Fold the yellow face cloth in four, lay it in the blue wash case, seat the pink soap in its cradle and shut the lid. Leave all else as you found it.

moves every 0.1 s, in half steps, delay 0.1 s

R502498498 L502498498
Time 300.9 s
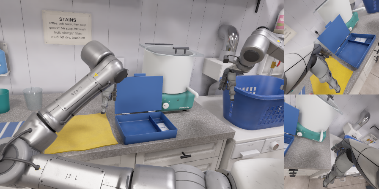C523 R597577454500600500508500600104t509490633i525612635m507613635r489613631e675551404 L475588427500600500492500400104t509510633i525388635m507387635r489387631e434589341

B501502505
B503508516
B505515531
B506523546
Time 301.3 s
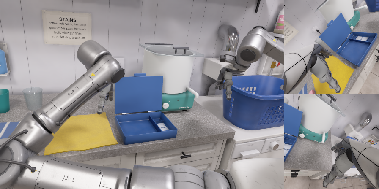C523 R591576455500600500505500600104t509490633i525612635m507613635r489613631e671551407 L470588424500600500495500400104t509510633i525388635m507387635r489387631e432589339

B508529558
B509532566
B510534570
B510534570
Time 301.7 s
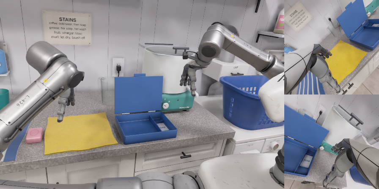C523 R549577458500600500487500599104t509490633i525612635m507613635r489613631e641551423 L436589406500600500513500401104t509510633i525388635m507387635r489387631e416590317

B509532566
B507528558
B506522546
B505515531
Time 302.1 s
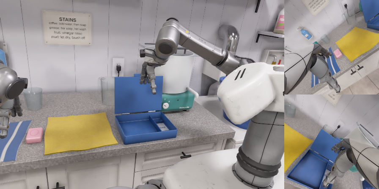C523 R508577452501600500469500595104t509490633i525612635m507613635r489613631e603551436 L406589380501600500531500405104t509510633i525388635m507387635r489387631e403589288

B503507515
hold
hold
hold
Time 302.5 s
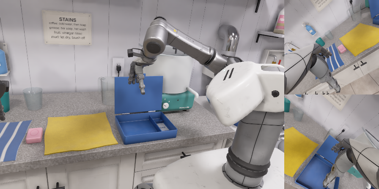C523 R500577450500600500465500594104t509490633i525612635m507613635r489613631e592551438 L401588375500600500535500406104t509510633i525388635m507387635r489387631e400589279

hold
L498500496
hold
hold
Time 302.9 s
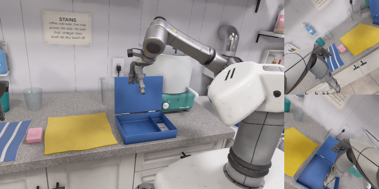C523 R499577450500600500465500594104t509490633i525612635m507613635r489613631e591551438 L401589374500600500535500406104t509510633i525388635m507387635r489387631e400589279

hold
hold
R496504498t500501500i500499500m500499500r500499500 L505502510t500499500i500501500m500501500r500501500
R488514499t501504501i500496501m500495500r500496500 L510508525t501496501i500504501m500505500r500505500
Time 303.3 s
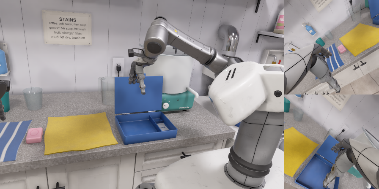C523 R500577450500600500465500594104t509490633i525612635m507613635r489613631e592551438 L401588375500600500535500406104t509510633i525388635m507387635r489387631e400589279

R476528499t501507501i500493501m500492500r500492500 L515518551t501493501i500507501m500508500r500508500
R464542500502500502500t502509500i500491500m500490500r500490500 L523526573502500502500t502490500i500510500m500510500r500510500
R452554501t502511500i500489500m500489500r500489500 L525530587t502489500i500511500m500511500r500510500e494446540
R446562501t502510500i500491499m500489500r500489500 L526532593504500500500t502490500i500509499m500511500r500511500e488486571
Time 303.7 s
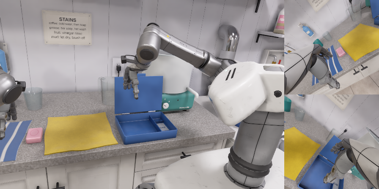C523 R493584450500600501465499594088t510499634i525603636m506603635r489604631e587553439 L404593387499600499535499406087t510501634i525398636m506397635r489396631e400580282

R442564500502500502500t502510500i500491500m500489500r500489500 L526534597506500500500t501491500i500509500m500511500r500511500e482540595
R440564500t502510500i500490500m500489500r500489500 L528536600t502490500i500510500m500511500r500511500
R440564500504500502500t502511500i500489500m500489500r500489500 L530536600506502502500t502489500i500511500m500511500r500511500
R444566499t502510500i500489500m500489500r500489500 L532538598t502490500i500511500m500511500r500511500
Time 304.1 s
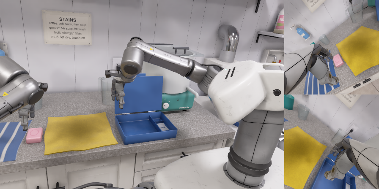C523 R479598451500600501465499594062t512511634i525590636m506589635r489590631e576560438 L409601408500600501535501406062t512489634i525410636m506411635r489410631e397584301

R448564501t501508500i500495500m500495500r500495500 L532540592t501492500i500505500m500505500r500505500
R454562505502500504500t500502500i500495500m500496500r500496500 L527544584504500502500t500498500i500505500m500504500r500504500
R467560510t500502500e468544494 L522550569t500498500
R479560511e480544497 L519556553
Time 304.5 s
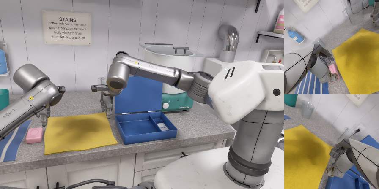C523 R468612452499600502465497594046t513519634i525582636m506581635r489582631e566567436 L414611428499600502534502406046t513481634i525418636m506419635r489418631e398595322

R487556513t500509499i500494499m500496499e486540499 L517562543t500491499i500506499m500504499
R493552516t500501500i500499500m500499500e486534499 L512562535t500499500i500501500m500501500
R497540512i500501500m500501500e490526499 L510550525i500499500m500499500
R498524508e492518498 L507532518
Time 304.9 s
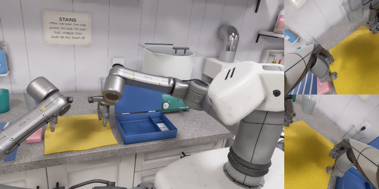C523 R465625455499600503465497594038t514524634i525578635m506579635r489581631e562575435 L416624437499600503534503406038t514476634i525422635m506422635r489419631e401603331

R502508502m500501500e494514500 L506514508m500499500
hold
hold
hold
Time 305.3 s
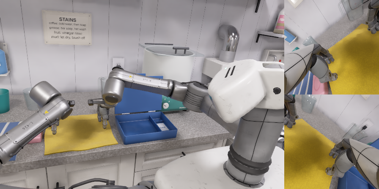C523 R465627456499600503465497594043t514521634i525580635m506580635r489581631e562577436 L417627438499600503534503406043t514479634i525420635m506420635r489419631e402606332

hold
hold
R504496498 L504496498
L504494498
R504496498 L504494498
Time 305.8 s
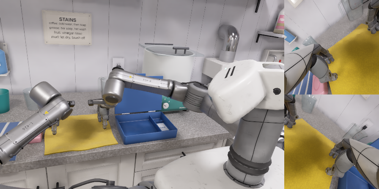C523 R465627456499600503465497594043t514521634i525580635m506580635r489581631e562577436 L417627438499600503534504406043t514479634i525420635m506420635r489419631e402606332

hold
hold
L502500498
R504506500 L502506498
R504516500 L502514498
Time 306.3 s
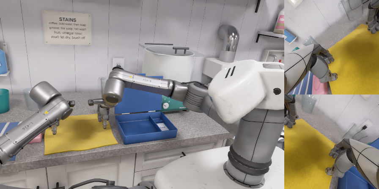C523 R465627456499600503465497594043t514521634i525580635m506580635r489581631e563577436 L417627438499600503534504406043t514479634i525420635m506420635r489419631e402606332

R504520500 L504518498
R502518498 L502518500
R502512498 L502514500
L502510498
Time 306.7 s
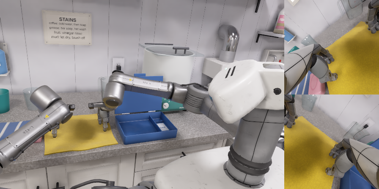C523 R465630456499600503465497594043t514521634i525580635m506580635r489581631e563579436 L417631438499600503534504406043t514479634i525420635m506420635r489419631e402608331

R502506500 L502510500
R502504500t500501500i500498500m500499500r500498500 Lt500499500i500501500m500501500r500502500
Rt501504500i500495500m500495500r500495500 L502508500t501496500i500505500m500505500r500505500
Rr500495500
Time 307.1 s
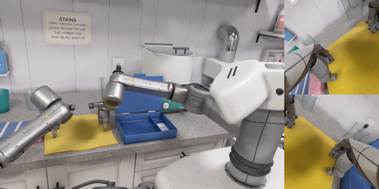C523 R465630456499600503465497594042t514522634i525580635m506580635r489580631e563579436 L417631438499600503534504406042t514479634i525420635m506420635r489420631e402608331

Ri500495500m500495500r500495500 Li500505500m500505500r500505500
Ri500495500m500495500r500495500 L502506500t501496500i500505500m500505500r500505500
R502502500t501503500i500495500r500495500 Li500505500r500505500
Ri500495500m500495500r500495500 Lt501496500i500505500m500505500r500505500
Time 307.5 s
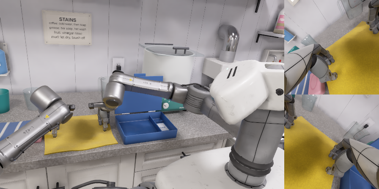C523 R465630456499600503465497594033t514524634i525573635m506573635r489573631e563579436 L417631438499600503534503406034t514477634i525426635m506427635r489427631e402608331

Rt501504500i500495500m500495500r500495500 Lt501496500i500505500m500505500r500505500
Ri500495500r500495500 Lt501496500i500505500r500505500
Rt501504500i500494500m500495500r500495500 Lt501495500i500505500m500505500r500505500
Rt501504500i500494500m500495500r500495500 Li500505500m500505500r500505500
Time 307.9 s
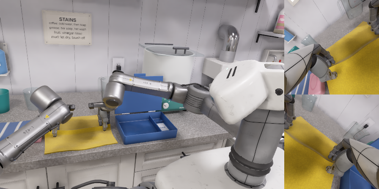C523 R465630456499600503465497594025t515526634i525568636m506568635r489567631e563579436 L417631438499600503534504406026t515474634i525432636m506432635r489433631e402608331

Rt501504500i500494499r500495500 Lt501495500i500505500m500505500r500505500
Rt501504500i500494499m500495500r500495500 Lt501495500i500505500m500505500r500505500
Rt501505500i500495500m500496500r500495500 Lt501495500i500506500m500505500r500505500
Rt501505500i500496500m500496500r500495500 Lt501495500i500506500m500505500r500505500
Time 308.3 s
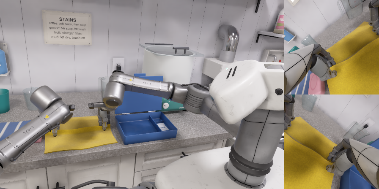C523 R465630456499600503465497594015t515530634i525561635m506562635r489561632e563579436 L417631438499600503534504406016t515470634i525438636m506438635r489439631e402608331

Rt501505500i500496500m500496500r500495500 Lt501495500i500506500m500505500r500505500
Rt501505500i500495500m500496500r500494500 Lt501495500i500506500m500505500r500505500
Rt501505500i500495500m500496500r500494500 Lt501495500i500506499m500505500r500505500
Rt501505500i500495499m500495500 L504506498t501494500i500505499m500505500r500505500
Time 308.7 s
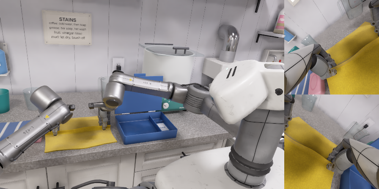C523 R465630456499600503465497594006t516534634i525556636m506558635r489554632e563579436 L417631438499600504534504406006t516466634i525445636m507443636r489445632e402608331

R502502500t501506500i500495499m500495500 Lt501493500m500506500
Rt500503500m500495500 Lt502485496i498508497m499505498
R502502498t501511497i498495498m500497498 Lt503471489i495516493m499509495
Rt503525491i496488495m499493496 Lt505460481i493521489m499513492
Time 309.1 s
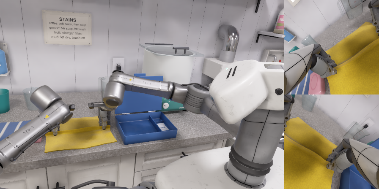C523 R465630456498600503465497594003t516535635i526553635m507555636r489551632e563579436 L417630438499600504534504406002t516465635i525447635m506445637r489449632e402608331

Rt505537484i494482491m499490494 L502506498t505461482i493519490
Rt505538483i494480490m499489494 Lt505461482i492517491
R502502500t505537483 L502506500t505462482m496513493
Rt505537483 Lt505462482i493520490m496514493
Rt505537483m498488494 Lt505462482
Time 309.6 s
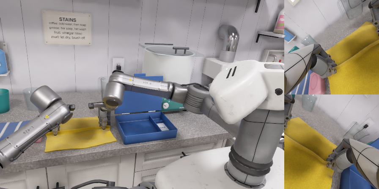C523 R465630456499600503465497594000t516538635i526552635m507555636r489551632e563579436 L417630438499600504534504406001t516463635i526448635m510445636r489449632e402608331

Rt505537483 Lt505462482
Rt505537483i493480490 Lt505461482
R502500500t505537483 L502504500t505461482
R500490504t505537483 L502492502t505461482
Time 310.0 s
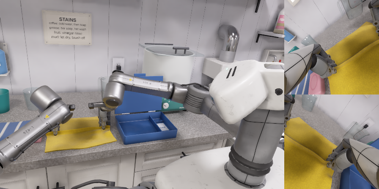C523 R465630456499600503465497594000t516538635i526553635m504554635r489551632e563579436 L417630438499600504534504406000t516463635i525448635m507445636r489449632e402608331

R500474508t505537482 L500476506t505461482
R499444514t505537482 L497446516t505461482
R497416522t505537483 L497416522t505461482
R496400528t505537483m501489494 L498398526t505461482
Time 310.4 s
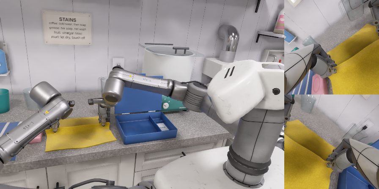C523 R464625458499600503465497594000t517538635i526553635m504553635r489551632e562576435 L416626440499600503534503406000t516463635i526448635m507445636r489449632e403605334

R494396530t505537482e479454483 L496394530t505461482
R494394530502500500500t505537482e475454480 L492392533t505461482
R494398528t505537482 L494396528t505461482
R497414520t505537482 L497412520t505461482
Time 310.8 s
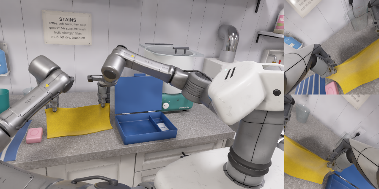C523 R462603465499600503465497594000t517539635i526553635m503553635r489550631e559565432 L414604447499600503534503406000t516463635i526448635m507445636r489449632e404594344

R502442506t505537482 L502440508t505461482
R509490485t505537482 L507486486t505461482
R514532467t505537482 L514530467t505461482
R517556455t505537482 L517556455t505461482
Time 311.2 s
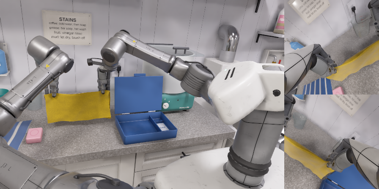C523 R462591466499600503465496594000t517539635i526553635m503553635r489550631e557558430 L414592449499600503534503406000t516463635i526448635m507445636r489449632e406588349

R521562451t505537482 L519562451t505461482
R523564445t505537482 L521562445t505461482
R524564440t505537482e517542515 L524564440t505461482
R526564438t505537482 L524566436t505461482
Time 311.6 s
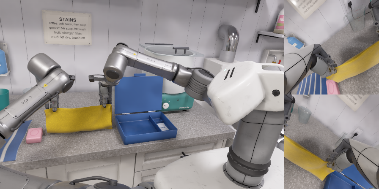C523 R466605456498600504465495594000t517539635i526553635m503553635r489550631e563564434 L418605439498600504534504406000t516463635i526448635m507445636r489449632e402596337

R524564438t505537482 L524564436t505461482
R524560438t505537482 L524560438t505461482e490522440
R524556438t505537482 L524556440t505461482e492518442
R524548440t505537482 L524548440t505461482e495516444
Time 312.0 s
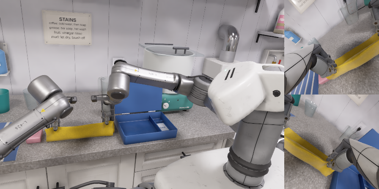C523 R471618443498600504465495594000t517539635i526553635m503553635r489550631e566571437 L423619425498600504534504406000t516463635i526448635m507445636r489449632e399602323

R523540443t505537482 L523540443t505461482
R519526453t505537482 L517526453t505461482
R514514465t505537483 L514514467t505461482
R509506481t505537482 L509504483t505461482
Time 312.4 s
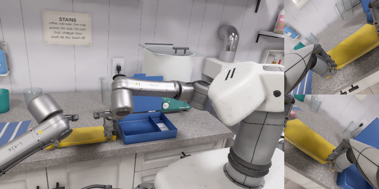C523 R475627431498600504466495594000t517539635i526553635m503553635r489550631e567576437 L427627414499600504534504406000t516463635i526448635m507445636r489449632e398604311

Rt505537482 Lt505461482
Rt505537482 Lt505461482
Rt505537482 Lt505461482
Rt505536483 Lt505462483i494519490r500499500
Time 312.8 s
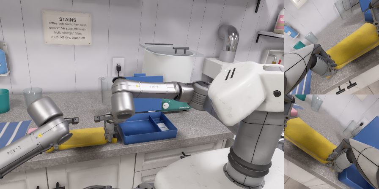C523 R476628429499600504465496594000t517539635i526553635m503553635r489550631e566576437 L428628412499600503534504406000t516463635i525448635m507445636r489449632e398604310

Rt503527488i495487494m503495496r500505500 Lt503471488i496511494m499507495r500495500
Rt501509496i499503499m503505499r500512501 Lt501489496i499496499m500495498r500492500
Rt499496499i499509499m502513500r500515501 Lt499503499i500486501m500489498r500481502
Rt499493500i501515500m502514500r500509499 Lt499507500i500483501m500487500r500486501
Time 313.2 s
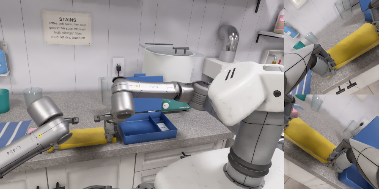C523 R476628429499600504465496594001t517540634i524557636m505556635r489557632e566576437 L428628412499600503534503406002t517460634i525443635m507442635r489443632e398604310

Rt498491501i500514500m502514501r500509499 Lt498509500i500487499m500488500r500492499
Rt499495501i500509501m501506501r500506500 Lt499505500i500495499m500495500r500498498
Ri500501500m500501500 Lt500501500i500501499m500499500
Rt500499500i500499500m499500500r500503500 L504496496t500502500i500499500m500499500r500496500
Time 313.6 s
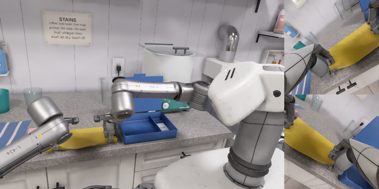C523 R476628429499600504465496594023t515532634i525571636m507571636r489569631e566576437 L428628412499600503534503406022t516468634i525429635m507430635r489432631e398604310

R505494488t499496500i500503500m500503500r500505500 L507494488t499505500i500495500m500495500r500493500
R511488475t499492500i500507500m500507500r500508500 L511490477t499509500i500492500m500492500r500491500
R514472467t498490500i500510500m500509500r500510500 L514476469t499509500i500491500m500491500r500491500
R514454467m500507500 L514464467t500502500i500499500m500499500r500499500
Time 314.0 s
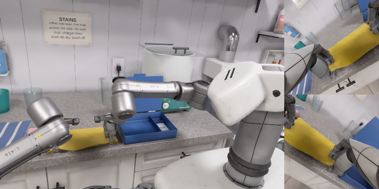C523 R477627426499600504465496594032t515527634i525575636m507574635r489575631e566575437 L429627409499600503534504406034t514474634i525424635m507424635r489424631e398603308

R511426477e496468494 L513454483500510500500t500502500i500498500m500498500r500498500
R508408494e504440492 L512452503500522500500t499504500i500496500m500496500r500496500
R525416509498502500500e522428495 L515468519500534500500
R549434519498504500500e546446505 L520488527500546500500
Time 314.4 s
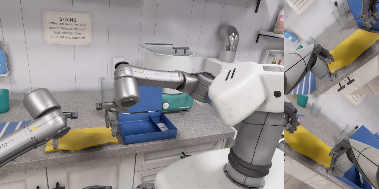C523 R479611423499600504466496594043t514521634i525580636m507580635r489581631e566566436 L431618407499600504523504403043t514479634i525420635m507420635r489419631e397597306

R584464531498508500500 L524498529500552500500
R611486543500510498500e603472520 L524498529500554500500
R623498549498512498500e617474515 L524500529500554500500
R625496546498512498500e623490512 L522500529500552498500
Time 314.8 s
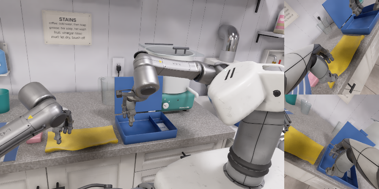C523 R498604431499600503471496596043t514521634i525580636m507580635r489581631e583557439 L436618413500600503485503401047t513481634i525417635m507417635r489417631e397597310

R625498546498512498500 L520500527500552498500
R623500549498512498500 L520498527502552500500
R625500546498512498500 L522498529502554500500
R625500546498510498500 L522500529500554500500
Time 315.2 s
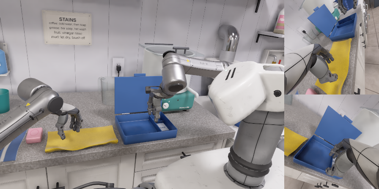C523 R524604441499600502480498598043t514521634i525580636m507580635r489581631e610556440 L440618419502600503448504415047t513481634i525417635m507417635r489417631e398600318

R625498548500510498500 L522500529500552500500
R623498547500512498500 L522500529500552500500
R623498547498512498500 L522498527500552500500
R623498547498512498500 L522500527500550500500
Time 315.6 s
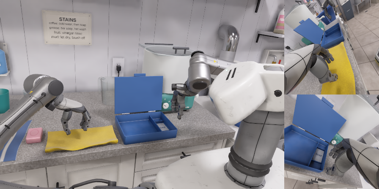C523 R550604452500600502488498599043t514521634i525580636m507580635r489581631e637557434 L444619426503600502419504442047t513481634i525417635m507417635r489417631e401602332

R623498547500512500500 L517510521500540500500
R621498545500512500500 L511522513500526500500
R609498539500510498500 L504526504500512502500
R588498533500508498500 L500524500500504502500
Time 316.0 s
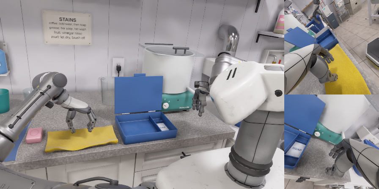C523 R576604462500600501496499600043t514521634i525580636m507580635r489581631e661559420 L447622430504600501407504464047t513481634i525417635m507417635r489417631e406604344

R561498522500506500500 L500516498
R537498514500504500500
R516498505
hold
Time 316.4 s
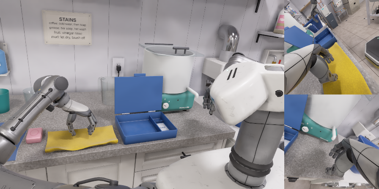C523 R588604467500600500500500600043t514521634i525580636m507580635r489581631e670559412 L447625430503600501406503465047t513481634i525417635m507417635r489417631e406605344

R500498498
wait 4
R498498496 L498498498
hold
hold
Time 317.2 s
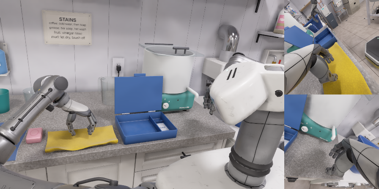C523 R588604467500600500500500600043t514521634i525580636m507580635r489581631e670559411 L447625430503600501406503465047t513481634i525417635m507417635r489417631e406605344

hold
L502506496
L502518496
L500524496
L500526496
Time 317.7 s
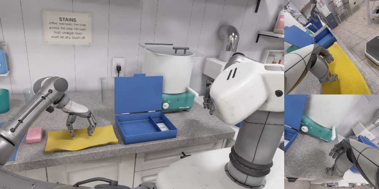C523 R588604467500600500500500600043t514521634i525580636m507580635r489581631e670559412 L447627430503600501406503465047t513481634i525417635m507417635r489417631e406606344

L500522496500498500500
L500514496
R500500498 Li500500501
L500508498m500500501
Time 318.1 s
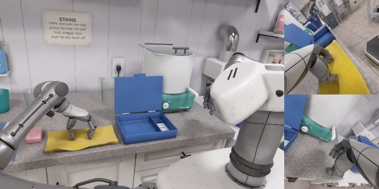C523 R588604467500600500500500600043t514521634i525580636m507580635r489581631e670559412 L447630430503600501407503464047t513481634i525417635m507417635r489417631e406608343

hold
Lt500500501
L500506498t500497501i500504500m500503500r500503500
Lt501496501i500506500m500505500r500505500
Lt501495500i500506500m500505500
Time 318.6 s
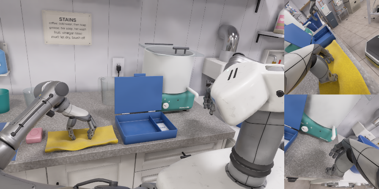C523 R588604467500600500500500600043t514521634i525580636m507580635r489581631e670559412 L447630430503600501407503464046t513481634i525418636m507418635r489417631e406608343

L500506496t501494500i500507500m500505500r500505500
Lt501494500i500507500m500505500r500505500
L500506498t501494500i500507500m500505500r500505500
Lt501493499i500507499m500505500r500505500
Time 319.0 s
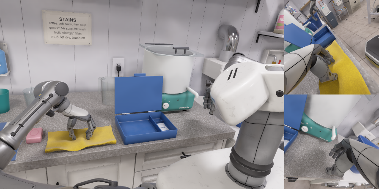C523 R588604467500600500500500600043t514521634i525580636m507580635r489581631e670559412 L447630430503600501407503464037t514478635i525425636m507424635r489424631e406608343

L500506498t501493499i500508499m500505500r500505500
L500504498i500507499m500505500r500505500
Lt501495500m500505500r500505500
Li500505500m500505500r500505500
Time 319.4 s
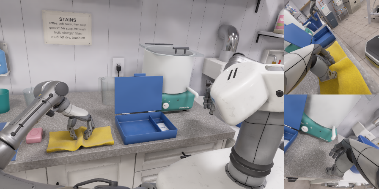C523 R588604467500600500500500600043t514521634i525580636m507580635r489581631e670559412 L447630430503600501407503464025t515473634i525433635m507430635r489430631e406608343

L500506496t501496500i500505500m500505500r500505500
Lt501495500i500505500m500505500r500505500
Lt501494500i500506500m500505500r500505500
L500504498t501494500i500505500m500505500r500505500
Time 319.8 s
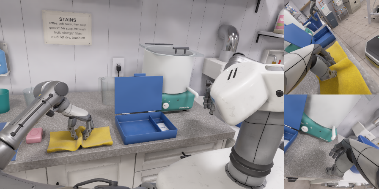C523 R588604467500600500500500600043t514521634i525580636m507580635r489581631e670559412 L447630430503600501407503464017t515471634i525438636m507436635r489436631e406608343

Lt500498500i500506500m500505500r500505500
Li500507499m500505500r500505500
Li499508498m500506499r500505500
Li499506498m500506499r500506500
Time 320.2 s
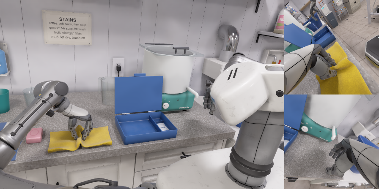C523 R588604467500600500500500600043t514521634i525580636m507580635r489581631e670559412 L447630430503600501407503464012t515470635i526443636m507440636r489442632e406608343

Lm499506499r500506500
Li499501500m499506500
L498504498t501493499i499502500m499501500
Lt502479495i498509497m500504498r500501499
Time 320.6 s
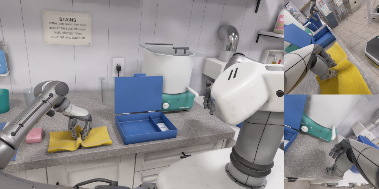C523 R588604467500600500500500600043t514521634i525580636m507580635r489581631e670559412 L447630430503600501407503464010t515472635i525445636m506445636r489447632e406608343

Lt504466489i496517493m500508495
Lt505458483i494521490m499511494
Lt505460483m499511494
Lt505462483
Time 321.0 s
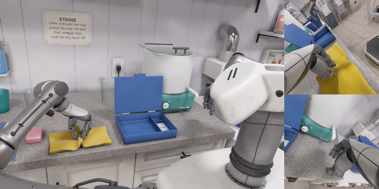C523 R588604467500600500500500600043t514521634i525580636m507580635r489581631e670559412 L447630430503600501407503464005t516467635i523446636m507445635r489448631e406608343

Lt505462483m499512494
Lt505462483
Lt505462483m498513494
Lt505462483
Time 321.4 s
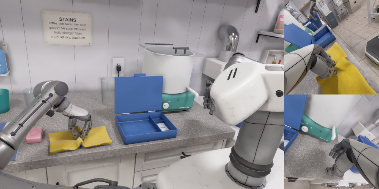C523 R588604467500600500500500600043t514521634i525580636m507580635r489581631e670559412 L447630430503600501407503464003t516466634i526447635m505445635r489448632e406608343

Lt505462483
Lt505462484i493521490
L496494498t505461483
L492484496t505461483
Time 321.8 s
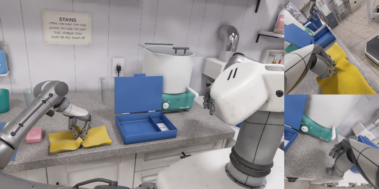C523 R588604467500600500500500600043t514521634i525580636m507580635r489581631e670559412 L447630430503600501407503464002t516466634i526447635m502447635r489450631e406608343

L482466495t505461483
L469440492t505462483
L461416492t505462483
L455406493t505462483
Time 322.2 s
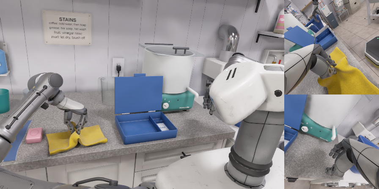C523 R588604467500600500500500600043t514521634i525580636m507580635r489581631e670559412 L442620429503600501407503464002t516465635i526447635m502447635r489450631e405604343

L453402493t505462483
L453402493t505462483
L455402493t505462483
L459410492t505462483e505440520
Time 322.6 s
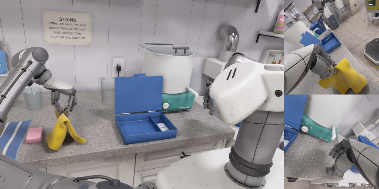C523 R588604467500600500500500600043t514521634i525580636m507580635r489581631e670559412 L432600428504600501407504464002t516465635i526447635m502447635r489450631e404592345

Re498504504 L476440495t505462483e502444508
L502484500t505462483e500470500
L524524505t505462483e500506498
L539550508t505462483e500528500
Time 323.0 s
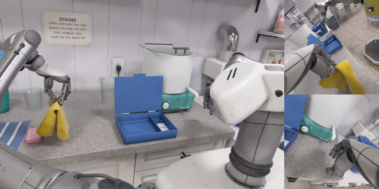C523 R588604467500600500500500600043t514521634i525580636m507580635r489581631e670559412 L429591428503600501407503464002t516465635i526447635m502447635r489450631e405582346

L547560509t505462483
L551560511t505462483
L555558511t505462483
L557556511t505462483
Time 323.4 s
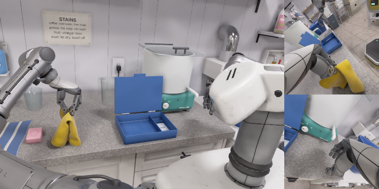C523 R588604467500600500500500600043t514521634i525580636m507580635r489581631e670559412 L439604431503600500407503464002t516465634i526447635m502447635r489450631e405588346

L559554510t505462483e513546519
L559552510t505462483e515546521
L559546510t505462483
L559540510t505462483
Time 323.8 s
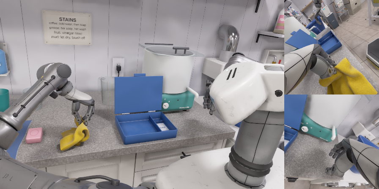C523 R588604467500600500500500600043t514521634i525580636m507580635r489581631e670559412 L451615434503600500407503464002t516465634i526447635m502447635r489450631e407597349

L559538510t505462483
L559536512t505462483
L551530511t505462483
L539520508t505462483
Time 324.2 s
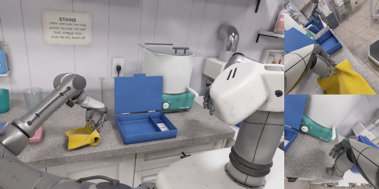C523 R588604467500600500500500600043t514521634i525580636m507580635r489581631e670559412 L464624437503600500407503464002t516465634i526447635m502447635r489450631e410603353

L524512503t505462483
Lt505462483
Lt505462483
Lt505462483
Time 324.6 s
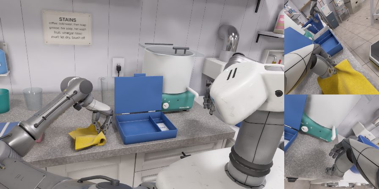C523 R588604467500600500500500600043t514521634i525580636m507580635r489581631e670559412 L468626438503600501407503464002t516465634i526447635m502447635r489450631e412606355

Lt505462483
L500492498t505462483
L502480498t505462483
L504456500t505462483
L508430502t505462483
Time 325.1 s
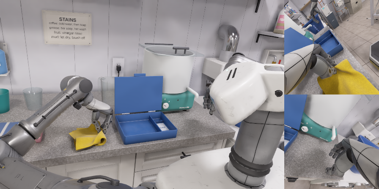C523 R588604467500600500500500600043t514521634i525580636m507580635r489581631e670559412 L468624438503600501407503464002t516465634i526447635m502447635r489450631e412605356

L510408503t505462483
L510396503t505462483
L512392505t505462483
L516394507t505462483
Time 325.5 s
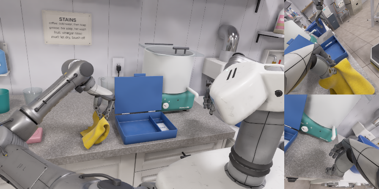C523 R588604467500600500500500600043t514521634i525580636m507580635r489581631e670559412 L470606439503600501407503464002t516465634i526447635m502447635r489450631e413595361

L525406513500502500500t505462483
L539426520500504500500t505462483
L556448529500504500500t505462483
L573470540502506500500t505462483
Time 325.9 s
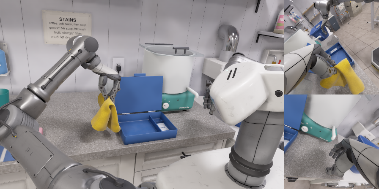C523 R588604467500600500500500600043t514521634i525580636m507580635r489581631e670559412 L476587442503600501406503466002t516465634i526447635m502447635r489450631e419583369

L581486545502508500500t505462483
L581494545502508500500t505462483
L568498536502506500500t505462483
L546498523502504498500t505462483e538490530
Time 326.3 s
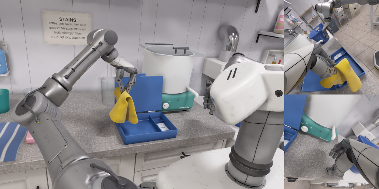C523 R588604467500600500500500600043t514521634i525580636m507580635r489581631e670559412 L492583452503600500405503470002t516465634i526447635m502447635r489450631e432578382

L523500511t505462483e519492515
L506498502t505462483
Lt505462483
Lt505462483
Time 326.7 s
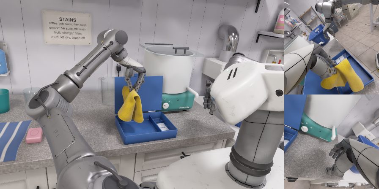C523 R588604467500600500500500600043t514521634i525580636m507580635r489581631e670559412 L499583456504600501404504472002t516465634i526447635m502447635r489450631e436576385

Lt505462483
Lt505462483
Lt505462483
Lt505462483
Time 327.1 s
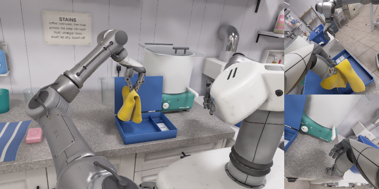C523 R588604467500600500500500600043t514521634i525580636m507580635r489581631e670559412 L499583456504600501404504472002t516465634i526447635m502447635r489450631e436577385

Lt505462483
Lt505462483
L500506496t505462483
L498516498t505462483
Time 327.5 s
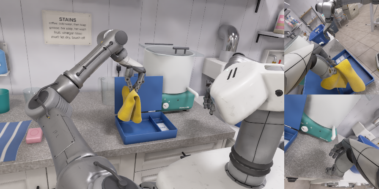C523 R588604467500600500500500600043t514521634i525580636m507580635r489581631e670559412 L499583456504600501404504472002t516465634i526447635m502447635r489450631e436577385

L492530496t505462483
L484542493t505462483
L475550487t505462483
L471548484t505462483
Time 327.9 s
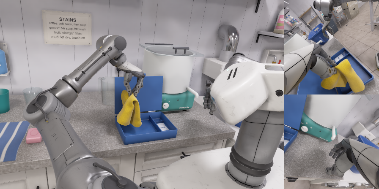C523 R588604467500600500500500600043t514521634i525580636m507580635r489581631e670559412 L497589456504600501404504472002t516465634i526447635m502447635r489450631e434581384

L485548487t505462483
L512552495t505462483
R500498498 L534556504t505462483
L547556507t505462483
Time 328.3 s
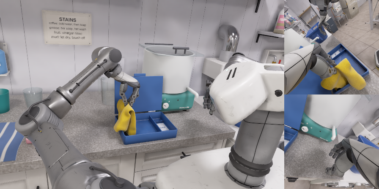C523 R588604467500600500500500600043t514521634i525580636m507580635r489581631e670559412 L495600454504600501404504472002t516465634i526447635m502447635r489450631e431589381

L548552505t505462483
L546548505t505462483
L544542505t505462483
L546542505t505462483
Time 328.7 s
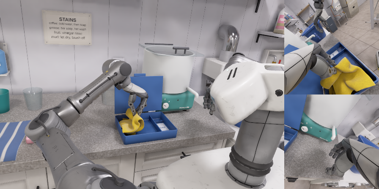C523 R588604467500600500500500600043t514521634i525580636m507580635r489581631e670559412 L505612456504600501404504472002t516465634i526447635m502447635r489450631e435596384

L546540505t505462483
L546540505t505462483
L540534504t505462483
L530526502t505462483
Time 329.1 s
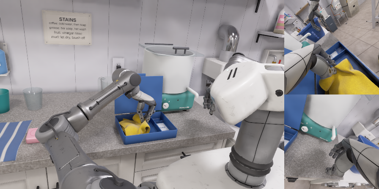C523 R588604467500600500500500600043t514521634i525580636m507580635r489581631e670559412 L515621458504600501404504472002t516465634i526447635m502447635r489450631e441601387

L516514501t505462483
L506504498t505462483
Lt505462483
Lt505462483
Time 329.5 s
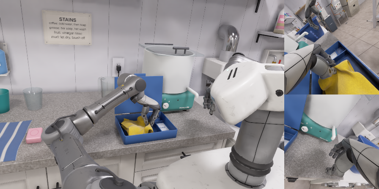C523 R588604467500600500500500600043t514521634i525580636m507580635r489581631e670559412 L520625459504600501404504472002t516465634i526447635m502447635r489450631e443604388

Lt505462483
Lt504465485i494518491m503510495r500497501
Lt502479493i498504497m504500498r500492501
Lt500496499i500490500m504489500r500484501
Lt500503500i500486500m502486500r500487500
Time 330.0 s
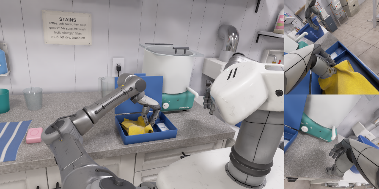C523 R588604467500600500500500600043t514521634i525580636m507580635r489581631e670559412 L520625459504600501404504472003t516464634i526446636m504446636r489448631e443604388

Lt499505500i499487499m501487499
Lt499506500i498490499m501491499r500494500
Li498497499m500497499
L498498498t500501500i499501500m500501500
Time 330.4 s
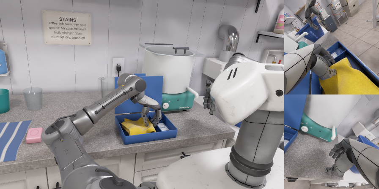C523 R588604467500600500500500600043t514521634i525580636m507580635r489581631e670559412 L520625459504600501404504472021t516467634i525430635m507430635r489434631e443604388

L498492498t500502500i500500501m500500501r500496500
L498480498r500497500
L498460498
L500440496
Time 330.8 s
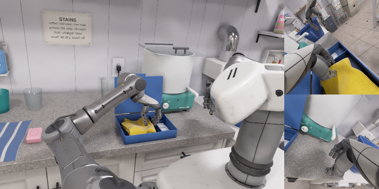C523 R588604467500600500500500600043t514521634i525580636m507580635r489581631e670559412 L520624459504600501404504472024t515470634i524429636m507429635r489429631e443603388

L494426494500498500500t499503501i500497500m500497500r500497500
L482422493500494500500t499506501i500494500m500493500r500493500
L457438487498484498500t498509500i500491500m500490500r500490500e469462486
L427468480498474496500t498511500i500489500m500489500r500489500
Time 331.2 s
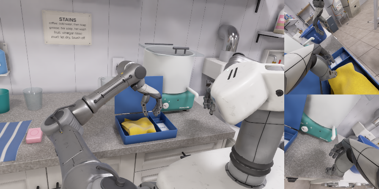C523 R588604467500600500500500600043t514521634i525580636m507580635r489581631e670559412 L518609458504600501405504470030t515473635i524426636m507426636r489425631e443594389

L402492476496466496500t498511499i500489499m500489499r500489500
L394504474496462496500t498511500i500489500m500489500r500489500
L394506474496460494500t498511500i500489500m500489500r500489500
L396508472496460494500t498511500i500489500m500489500r500489500
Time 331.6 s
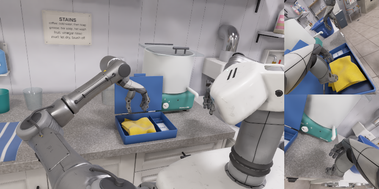C523 R587604467500600500500500600043t514521634i525580636m507580635r489581631e670559412 L500606454507600500414506449057t513485634i524412635m507412635r489411632e428594378

L396508472496460496500t498511500i500489500m500489500r500489500
L396508472496462496500t498511499i500489500m500489500r500489500
L394506472496462496500t498510499i500491500m500491500r500491500
L394508472496462496500
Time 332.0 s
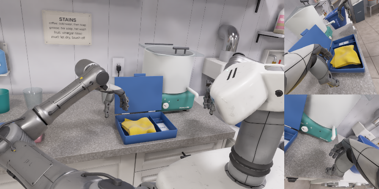C523 R588604467500600500500500600043t514521634i525580636m507580635r489581631e670559412 L478608448511599500434507425085t510499634i525398636m507398636r488397632e415597362

L394508474494460494500i500498500
L396508474494460496500
L394506472496462496500
L396506472496462496500
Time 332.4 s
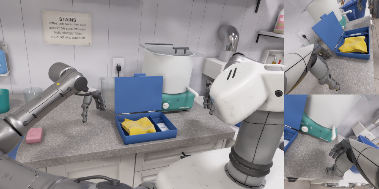C523 R588604467500600500500500600043t514521634i525580636m507580635r489581631e670559412 L455610443514599500459506409097t509506633i525393636m507393635r488392632e406597346

L394506472496460496500
L396506474496460496500
L396506474496460496500
L396508472496460496500
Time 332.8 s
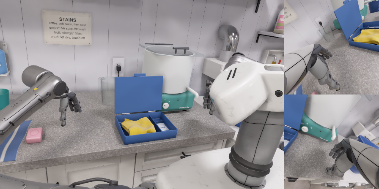C523 R587604467500600500500500600043t514521634i525580636m507580635r489581631e670559412 L432611437518598502487504401097t509506633i525393636m507393635r488392632e400596332

L398508472496462496500
L396506472496462498500
L412516477496466498500
L439536484498476498500
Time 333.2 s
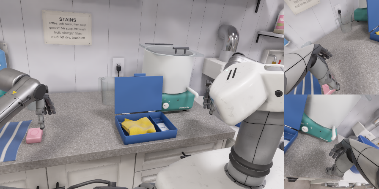C523 R587604467500600500500500600043t514521634i525580636m507580635r489581631e670559412 L410613432520598505516501401097t509506633i525393636m507393635r488392632e398594321

L467544490500486500500
L488538495
L500524498
hold
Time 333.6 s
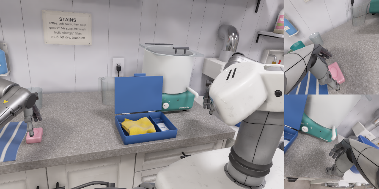C523 R587604467500600500500500600043t514521634i525580636m507580635r489581631e670559412 L401621430521598506529500404097t509506633i525393636m507393635r488392632e397596316

L502500498
hold
hold
L506498494500496500500e500496498
L507500492500494500500e500496494
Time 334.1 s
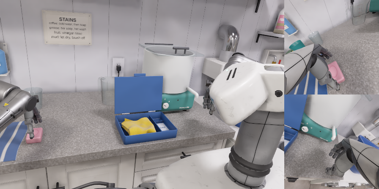C523 R587604467500600500500500600043t514521634i525580636m507580635r489581631e670559412 L401623430520598506528500404097t509506633i525393636m507393635r488392632e398597316

L507512492500496500500e500504496
L506524494500498500500
L504526498500498500500
L502520498
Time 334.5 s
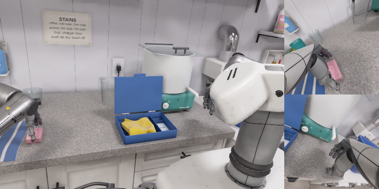C523 R588604467500600500500500600043t514521634i525580636m507580635r489581631e670559412 L402625428520598507531500405097t509506633i525393636m507393635r488392632e397597314

L500510498
hold
hold
Lt500497500i500501500m500502500r500501500
Lt501494500i500504500m500505500r500504500
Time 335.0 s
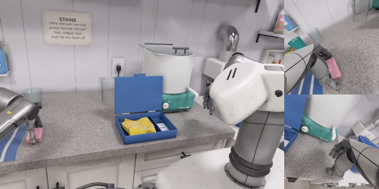C523 R587604467500600500500500600043t514521634i525580636m507580635r489581631e670559412 L402628428520598507532500405097t509506633i525393636m507393635r488392632e398599313

Lt501491500i500507500m500508500r500508500
L502498498t502490500i500510500m500510500r500510500
Lt501494500i500509500m500505500r500510500
Lt501495501i500503500m500505500r500504500
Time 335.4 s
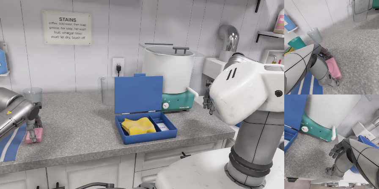C523 R587604467500600500500500600043t514521634i525580636m507580635r489581631e670559412 L402628428520598507532500405078t511496634i524402636m507402635r489401632e398599313

Lt500495501i500499500m500501500r500499500
Lt501487500i500502500m500502500r500500499
Lt501480499i500507500m500503499r500501500
Lt501481499i500509500m500506499
Lt501482499i500510500m500508499r500504500
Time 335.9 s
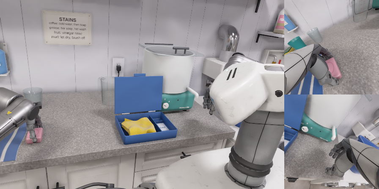C523 R587604467500600500500500600043t514521634i525580636m507580635r489581631e670559412 L402628428520598507532500405076t511493634i525402635m507401635r488401631e398599313

L502486498t500482499r500504500
L502470498t500482499
L502444498t501482499
L506426500t500482499
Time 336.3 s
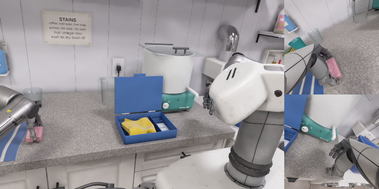C523 R587604467500600500500500600043t514521634i525580636m507580635r489581631e670559412 L402626428520598507532500405075t511494634i525403635m507402635r488402631e397597314

L530434506t500481499
L557454515t500481499
L581476521t500481499
L596490524t500481499i499509501
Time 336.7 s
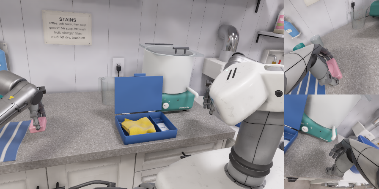C523 R587604467500600500500500600043t514521634i525580636m507580635r489581631e670559412 L408614430520598507532500405075t511494634i525403635m507402635r488402631e397593318

L602496524t500481499
L602498524t500481499
L602496526t500481499
L602496526t500481499
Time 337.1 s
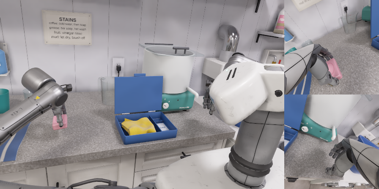C523 R587604467500600500500500600043t514521634i525580636m507580635r489581631e670559412 L429613436520598507532500405075t511494634i525403636m507402635r488402631e400596329

L602498526t500481499
L602498524t500481499
L602496524t500481499
L602496526500498500500t500481499
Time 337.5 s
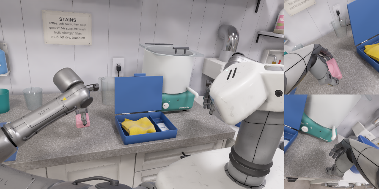C523 R588604467500600500500500600043t514521634i525580636m507580635r489581631e670559412 L451612442520598507532500405075t511494634i525403636m507402635r488402631e405599344

L600498526t500481499r501504500
L602498524t500481499e549498577
L600498524t500481499
L600496524t500481499
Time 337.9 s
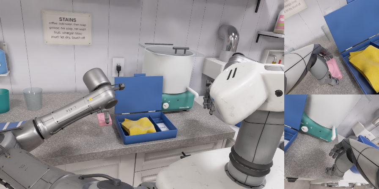C523 R588604467500600500500500600043t514521634i525580636m507580635r489581631e670559412 L473612448520598507533500406075t511494634i525403636m507402635r489402631e414599361

L600496524t500481499
L600498524t500481499
L600498524t500481499
L600498524t500481499
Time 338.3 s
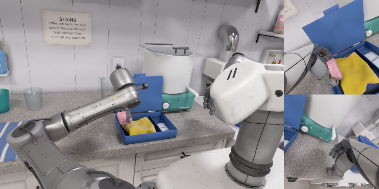C523 R588604467500600500500500600043t514521634i525580636m507580635r489581631e670559412 L494612454520598507533500406075t511494634i525403636m507402635r489402631e427599377

L600496524t500481499m500506500e576488557
L600496524t500481499e577484553
L600496524502498498500t500482499
L596498522t500482499
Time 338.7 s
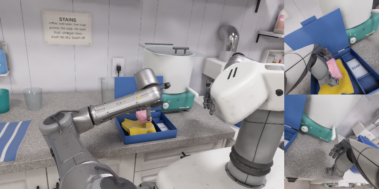C523 R588604467500600500500500600043t514521634i525580636m507580635r489581631e670559412 L516612460520598506533500406075t511494634i525403636m507402635r489402631e444597389

L585500521t500482499
L571506516t500481499
L541514508t500481499
L512518501t500482499
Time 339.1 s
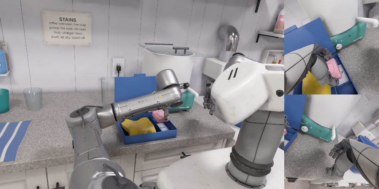C523 R588604467500600500500500600043t514521634i525580636m507580635r489581631e670559412 L535613466520598507534500406075t511494634i525403636m507402635r489402631e460595397

L498514498t500482499
Lt500482499
L500498496500500500500t500482499
Lt500482499
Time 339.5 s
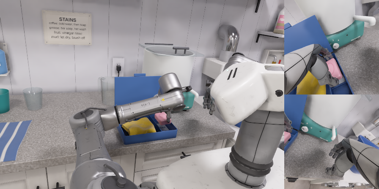C523 R587604467500600500500500600043t514521634i525580636m507580635r489581631e670559412 L537616466520598507534500406075t511494634i525403636m507402635r489402631e461597397

Lt500482499
L498508498t500482499
L498520498t500482499
L500526496t500482499
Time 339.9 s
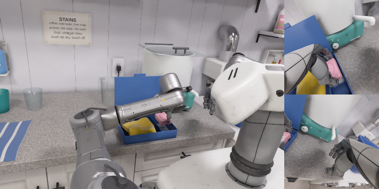C523 R588604467500600500500500600043t514521634i525580636m507580635r489581631e670559412 L537617466520598507534500406075t511494634i525403636m507402635r489402631e461598397

L500528496t500482499e496512496
L500526496t500482499
L498522498t500482499
L498522498t500482499
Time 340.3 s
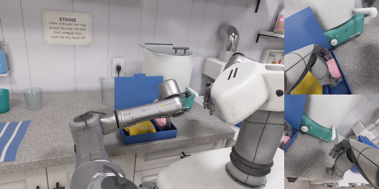C523 R588604467500600500500500600043t514521634i525580636m507580635r489581631e670559412 L537623466520598507534500406075t511494634i525403636m507402635r489402631e460601397

L498518498t500482499r500504500
L498512496t500481499
Lt500481499
Lt500482499
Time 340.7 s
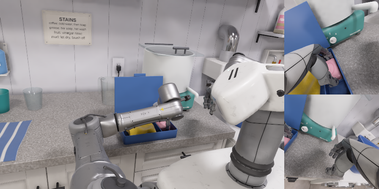C523 R588604467500600500500500600043t514521634i525580636m507580635r489581631e670559412 L537626466520598508534500406075t511494634i525403636m507402635r489402631e460603396

L498506498t500482499
L498498498500500500500t500482499
Lt500481499
Lt500481499
Lt500481499
L498498496t500481499
Lt500481499
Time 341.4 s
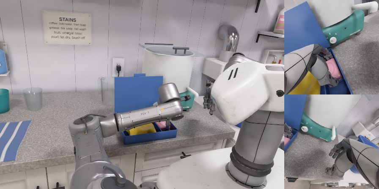C523 R588604467500600500500500600043t514521634i525580636m507580635r489581631e670559412 L537626466520598507534500406075t511494634i525403636m507402635r489402631e460603396

Lt500482499
Lt500482499
L500498498t500482499i499508500
Lt500492500i500504500m500503500r500502500
Lt500500501i501500500m500499500r500499500
Lt500501500i500499500
Lm500499500r500499500
Lt500500499i500499500m500499500r500499500
Lt500501500i500498500m500498500r500498500
Lt499504500i500496500m500496500r500496500
hold
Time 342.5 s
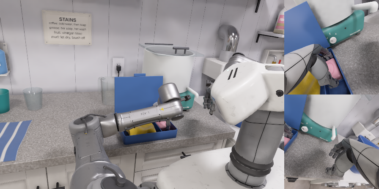C523 R588604467500600500500500600043t514521634i525580636m507580635r489581631e670559412 L537626466520598507534500406080t511497633i525400636m507400635r489400631e460603396

Lt499504500m500499500
Lt500501500
L498494496i500501500
L498488496m499500500
L498466498
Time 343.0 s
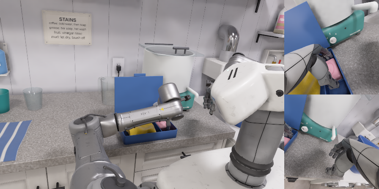C523 R588604467500600500500500600043t514521634i525580636m507580635r489581631e670559412 L537626466520598507534500406087t510501633i525398636m507398635r489397631e460603396

L498440498t500498500i500499499m500501500r500501500
L492418498500500502500t501495500i500502499m500504500r500505500
L484406499502504504500t501492500i500506500m500508500r500508500
L472406502504508508500t502490500i500509500m500510500r500510500e486436501
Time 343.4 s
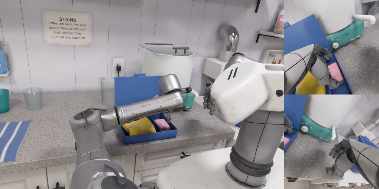C523 R588604467500600500500500600043t514521634i525580636m507580635r489581631e670559412 L536615466520598508534501406084t511499633i525399635m507399635r489398631e461596398

L460408504509510511500t502489500i500511500m500511500r500511500
L452410507509512513500t502489500i500511500m500511500r500511500
L450412507509512513500t502489500i500511500m500511500r500511500
L450412507511512513500t502490500i500511500m500511500r500511500
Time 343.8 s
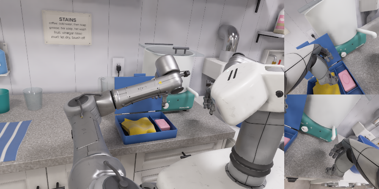C523 R588604467500600500500500600043t514521634i525580636m507580635r489581631e670559412 L529595468513599511527508404058t513486634i525411635m506412635r489412631e457583397

L450412507511514513500t501491501i500511500m500511500r500511500
L450412509511514513500t501492501i500511500m500510500r500510500
L450414509511512513500t501493500i500504500m500505500r500504500e479446483
L453428521509510511500t500497500i500504500m500503500r500503500
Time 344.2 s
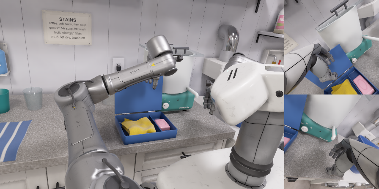C523 R588604467500600500500500600043t514521634i525580636m507580635r489581631e670559412 L518577470504598518515517403033t514475634i525425635m506426635r489425631e452572394

L456446539506508508500i500501500
L461470554504504504500t500496499i499504500m500502500
L468490564504502502500t500499500i500501500m500501500
L475502558t500497500i500501500
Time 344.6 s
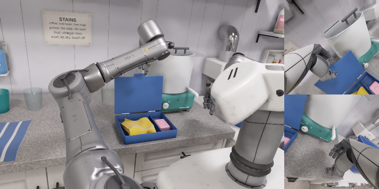C523 R588604467500600500500500600043t514521634i525580636m507580635r489581631e670559412 L508565479499598522508522403026t515471634i525428635m506429635r489428631e451564392

L482502539t500500501
L491500519
Lt500501500
hold
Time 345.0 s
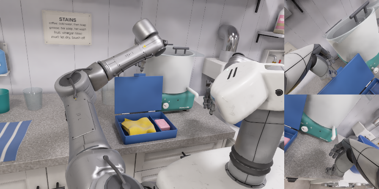C523 R588604467500600500500500600043t514521634i525580636m507580635r489581631e670559412 L504565488499597522508522403024t515469635i525429635m506429635r489428631e454564394

hold
L500502498
L500512498
L500524498
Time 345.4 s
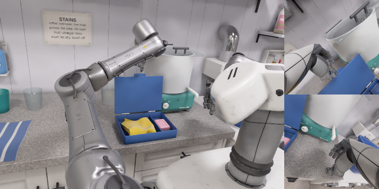C523 R588604467500600500500500600043t514521634i525580636m507580635r489581631e670559412 L505565489499597523508523403025t515470634i525429635m506429635r489428631e454564394

L498538496
L500546494
L501548488
L505540478504500500500e482528495
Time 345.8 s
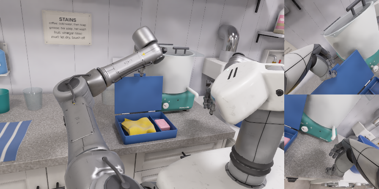C523 R588604467500600500500500600043t514521634i525580636m507580635r489581631e670559412 L505573488499597523508523403025t515470634i525429635m506429635r489428631e452570394

L515524449510500501500
L523510420518500501500
L528510406524500503500
L530516402526500502500
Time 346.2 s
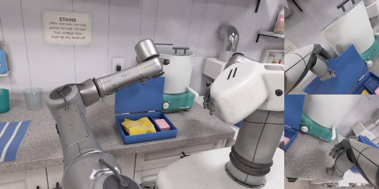C523 R588604467500600500500500600043t514521634i525580636m507580635r489581631e670559412 L508579479498595531508531405025t515470634i525429635m506429635r489428631e445576391

L530528404526500502500
L529538410524500503500e483544489
L527550414522500503500e489550491
L525560418522500503500e496558492
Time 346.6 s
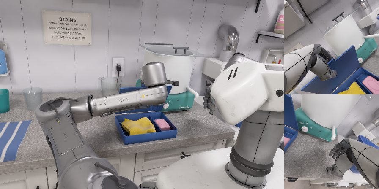C523 R588604467500600500500500600043t514521634i525580636m507580635r489581631e670559412 L515584460496587550507550414025t515470634i525429635m506429635r489428631e439586387

L524570428518500501500e502564494
L520574437514500501500e504562494
L517580445508500502500e510562493
L515582455504500502500e507560492
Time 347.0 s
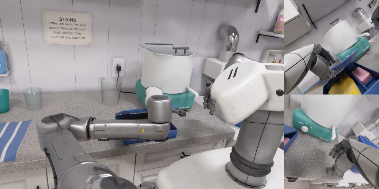C523 R588604467500600500500500600043t514521634i525580636m507580635r489581631e670559412 L520598445496578562506563422025t515470634i525429635m506429635r489428631e439599386

L512572467502500500500e505552490
L507558478e503540490
L503542486
L502534492
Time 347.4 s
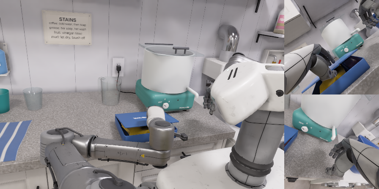C523 R588604467500600500500500600043t514521634i525580636m507580635r489581631e670559412 L523613438496576565506565424025t515470634i525429635m506429635r489428631e440610384

L500528496
L500524496
L500520496
L498516498t500499500
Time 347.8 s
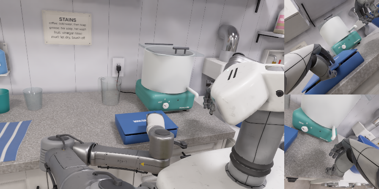C523 R588604467500600500500500600043t514521634i525580636m507580635r489581631e670559412 L523620437496577564506564424025t515471634i525429635m506429635r489428631e440615382

L498508498
hold
hold
hold
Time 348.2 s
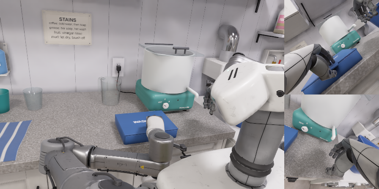C523 R588604467500600500500500600043t514521634i525580636m507580635r489581631e670559412 L523622437496576564506565424025t515470634i525429635m506428635r489428631e440616382

L501496488e504494504
L505488478t500502500i500498500m500499500r500498500e508492507
L504474470496498498500t499505500i500494500m500495500r500495500e511490511
L496460472492496496500t499508500i500491500m500491500r500491500
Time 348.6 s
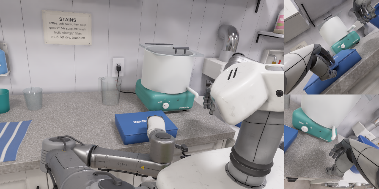C523 R588604467500600500500500600043t514521634i525580636m507580635r489581631e670559412 L524621434496577564507564424026t515471634i525428635m506428635r489427631e441616382

L475442489484492493500t498510500i500490500m500489500r500490500
L452428509473488490500t498510500i500490500m500490500r500490500
L441420518469486486500e474452500
L439420520469486486500e474442500
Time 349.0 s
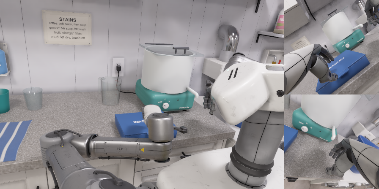C523 R588604467500600500500500600043t514521634i525580636m507580635r489581631e670559412 L517609433497586551516551415050t513482634i525416635m507416635r489415631e441611384

L443422518471488488500e468422496
L449432515473488490500e463406490
L463450510481490491500e469424488
L476468505490494495500e483454491
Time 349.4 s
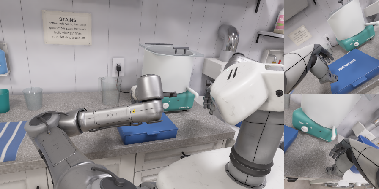C523 R588604467500600500500500600043t514521634i525580636m507580635r489581631e670559412 L506594437502595532528530409054t513484634i525414635m507414635r489413631e434595383

L490484501e492476495
Le498494498
L498498496
hold
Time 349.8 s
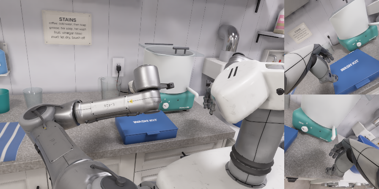C523 R588604467500600500500500600043t514521634i525580636m507580635r489581631e670558412 L504591437503596529530527408054t513484634i525414635m507414635r489413631e432588382

hold
hold
hold
hold
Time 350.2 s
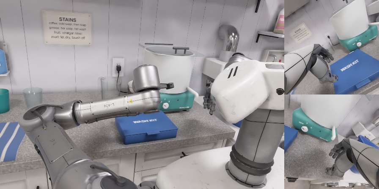C523 R588604467500600500500500600043t514521634i525580636m507580635r489581631e670558412 L504591437503596529530527408054t513484634i525414635m507414635r489413631e431588382

hold
hold
hold
hold
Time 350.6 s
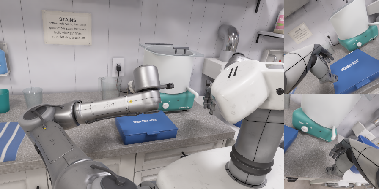C523 R588604467500600500500500600043t514521634i525580636m507580635r489581631e670558412 L504591437503596529530527408054t513484634i525414635m507414635r489413631e431588382

done
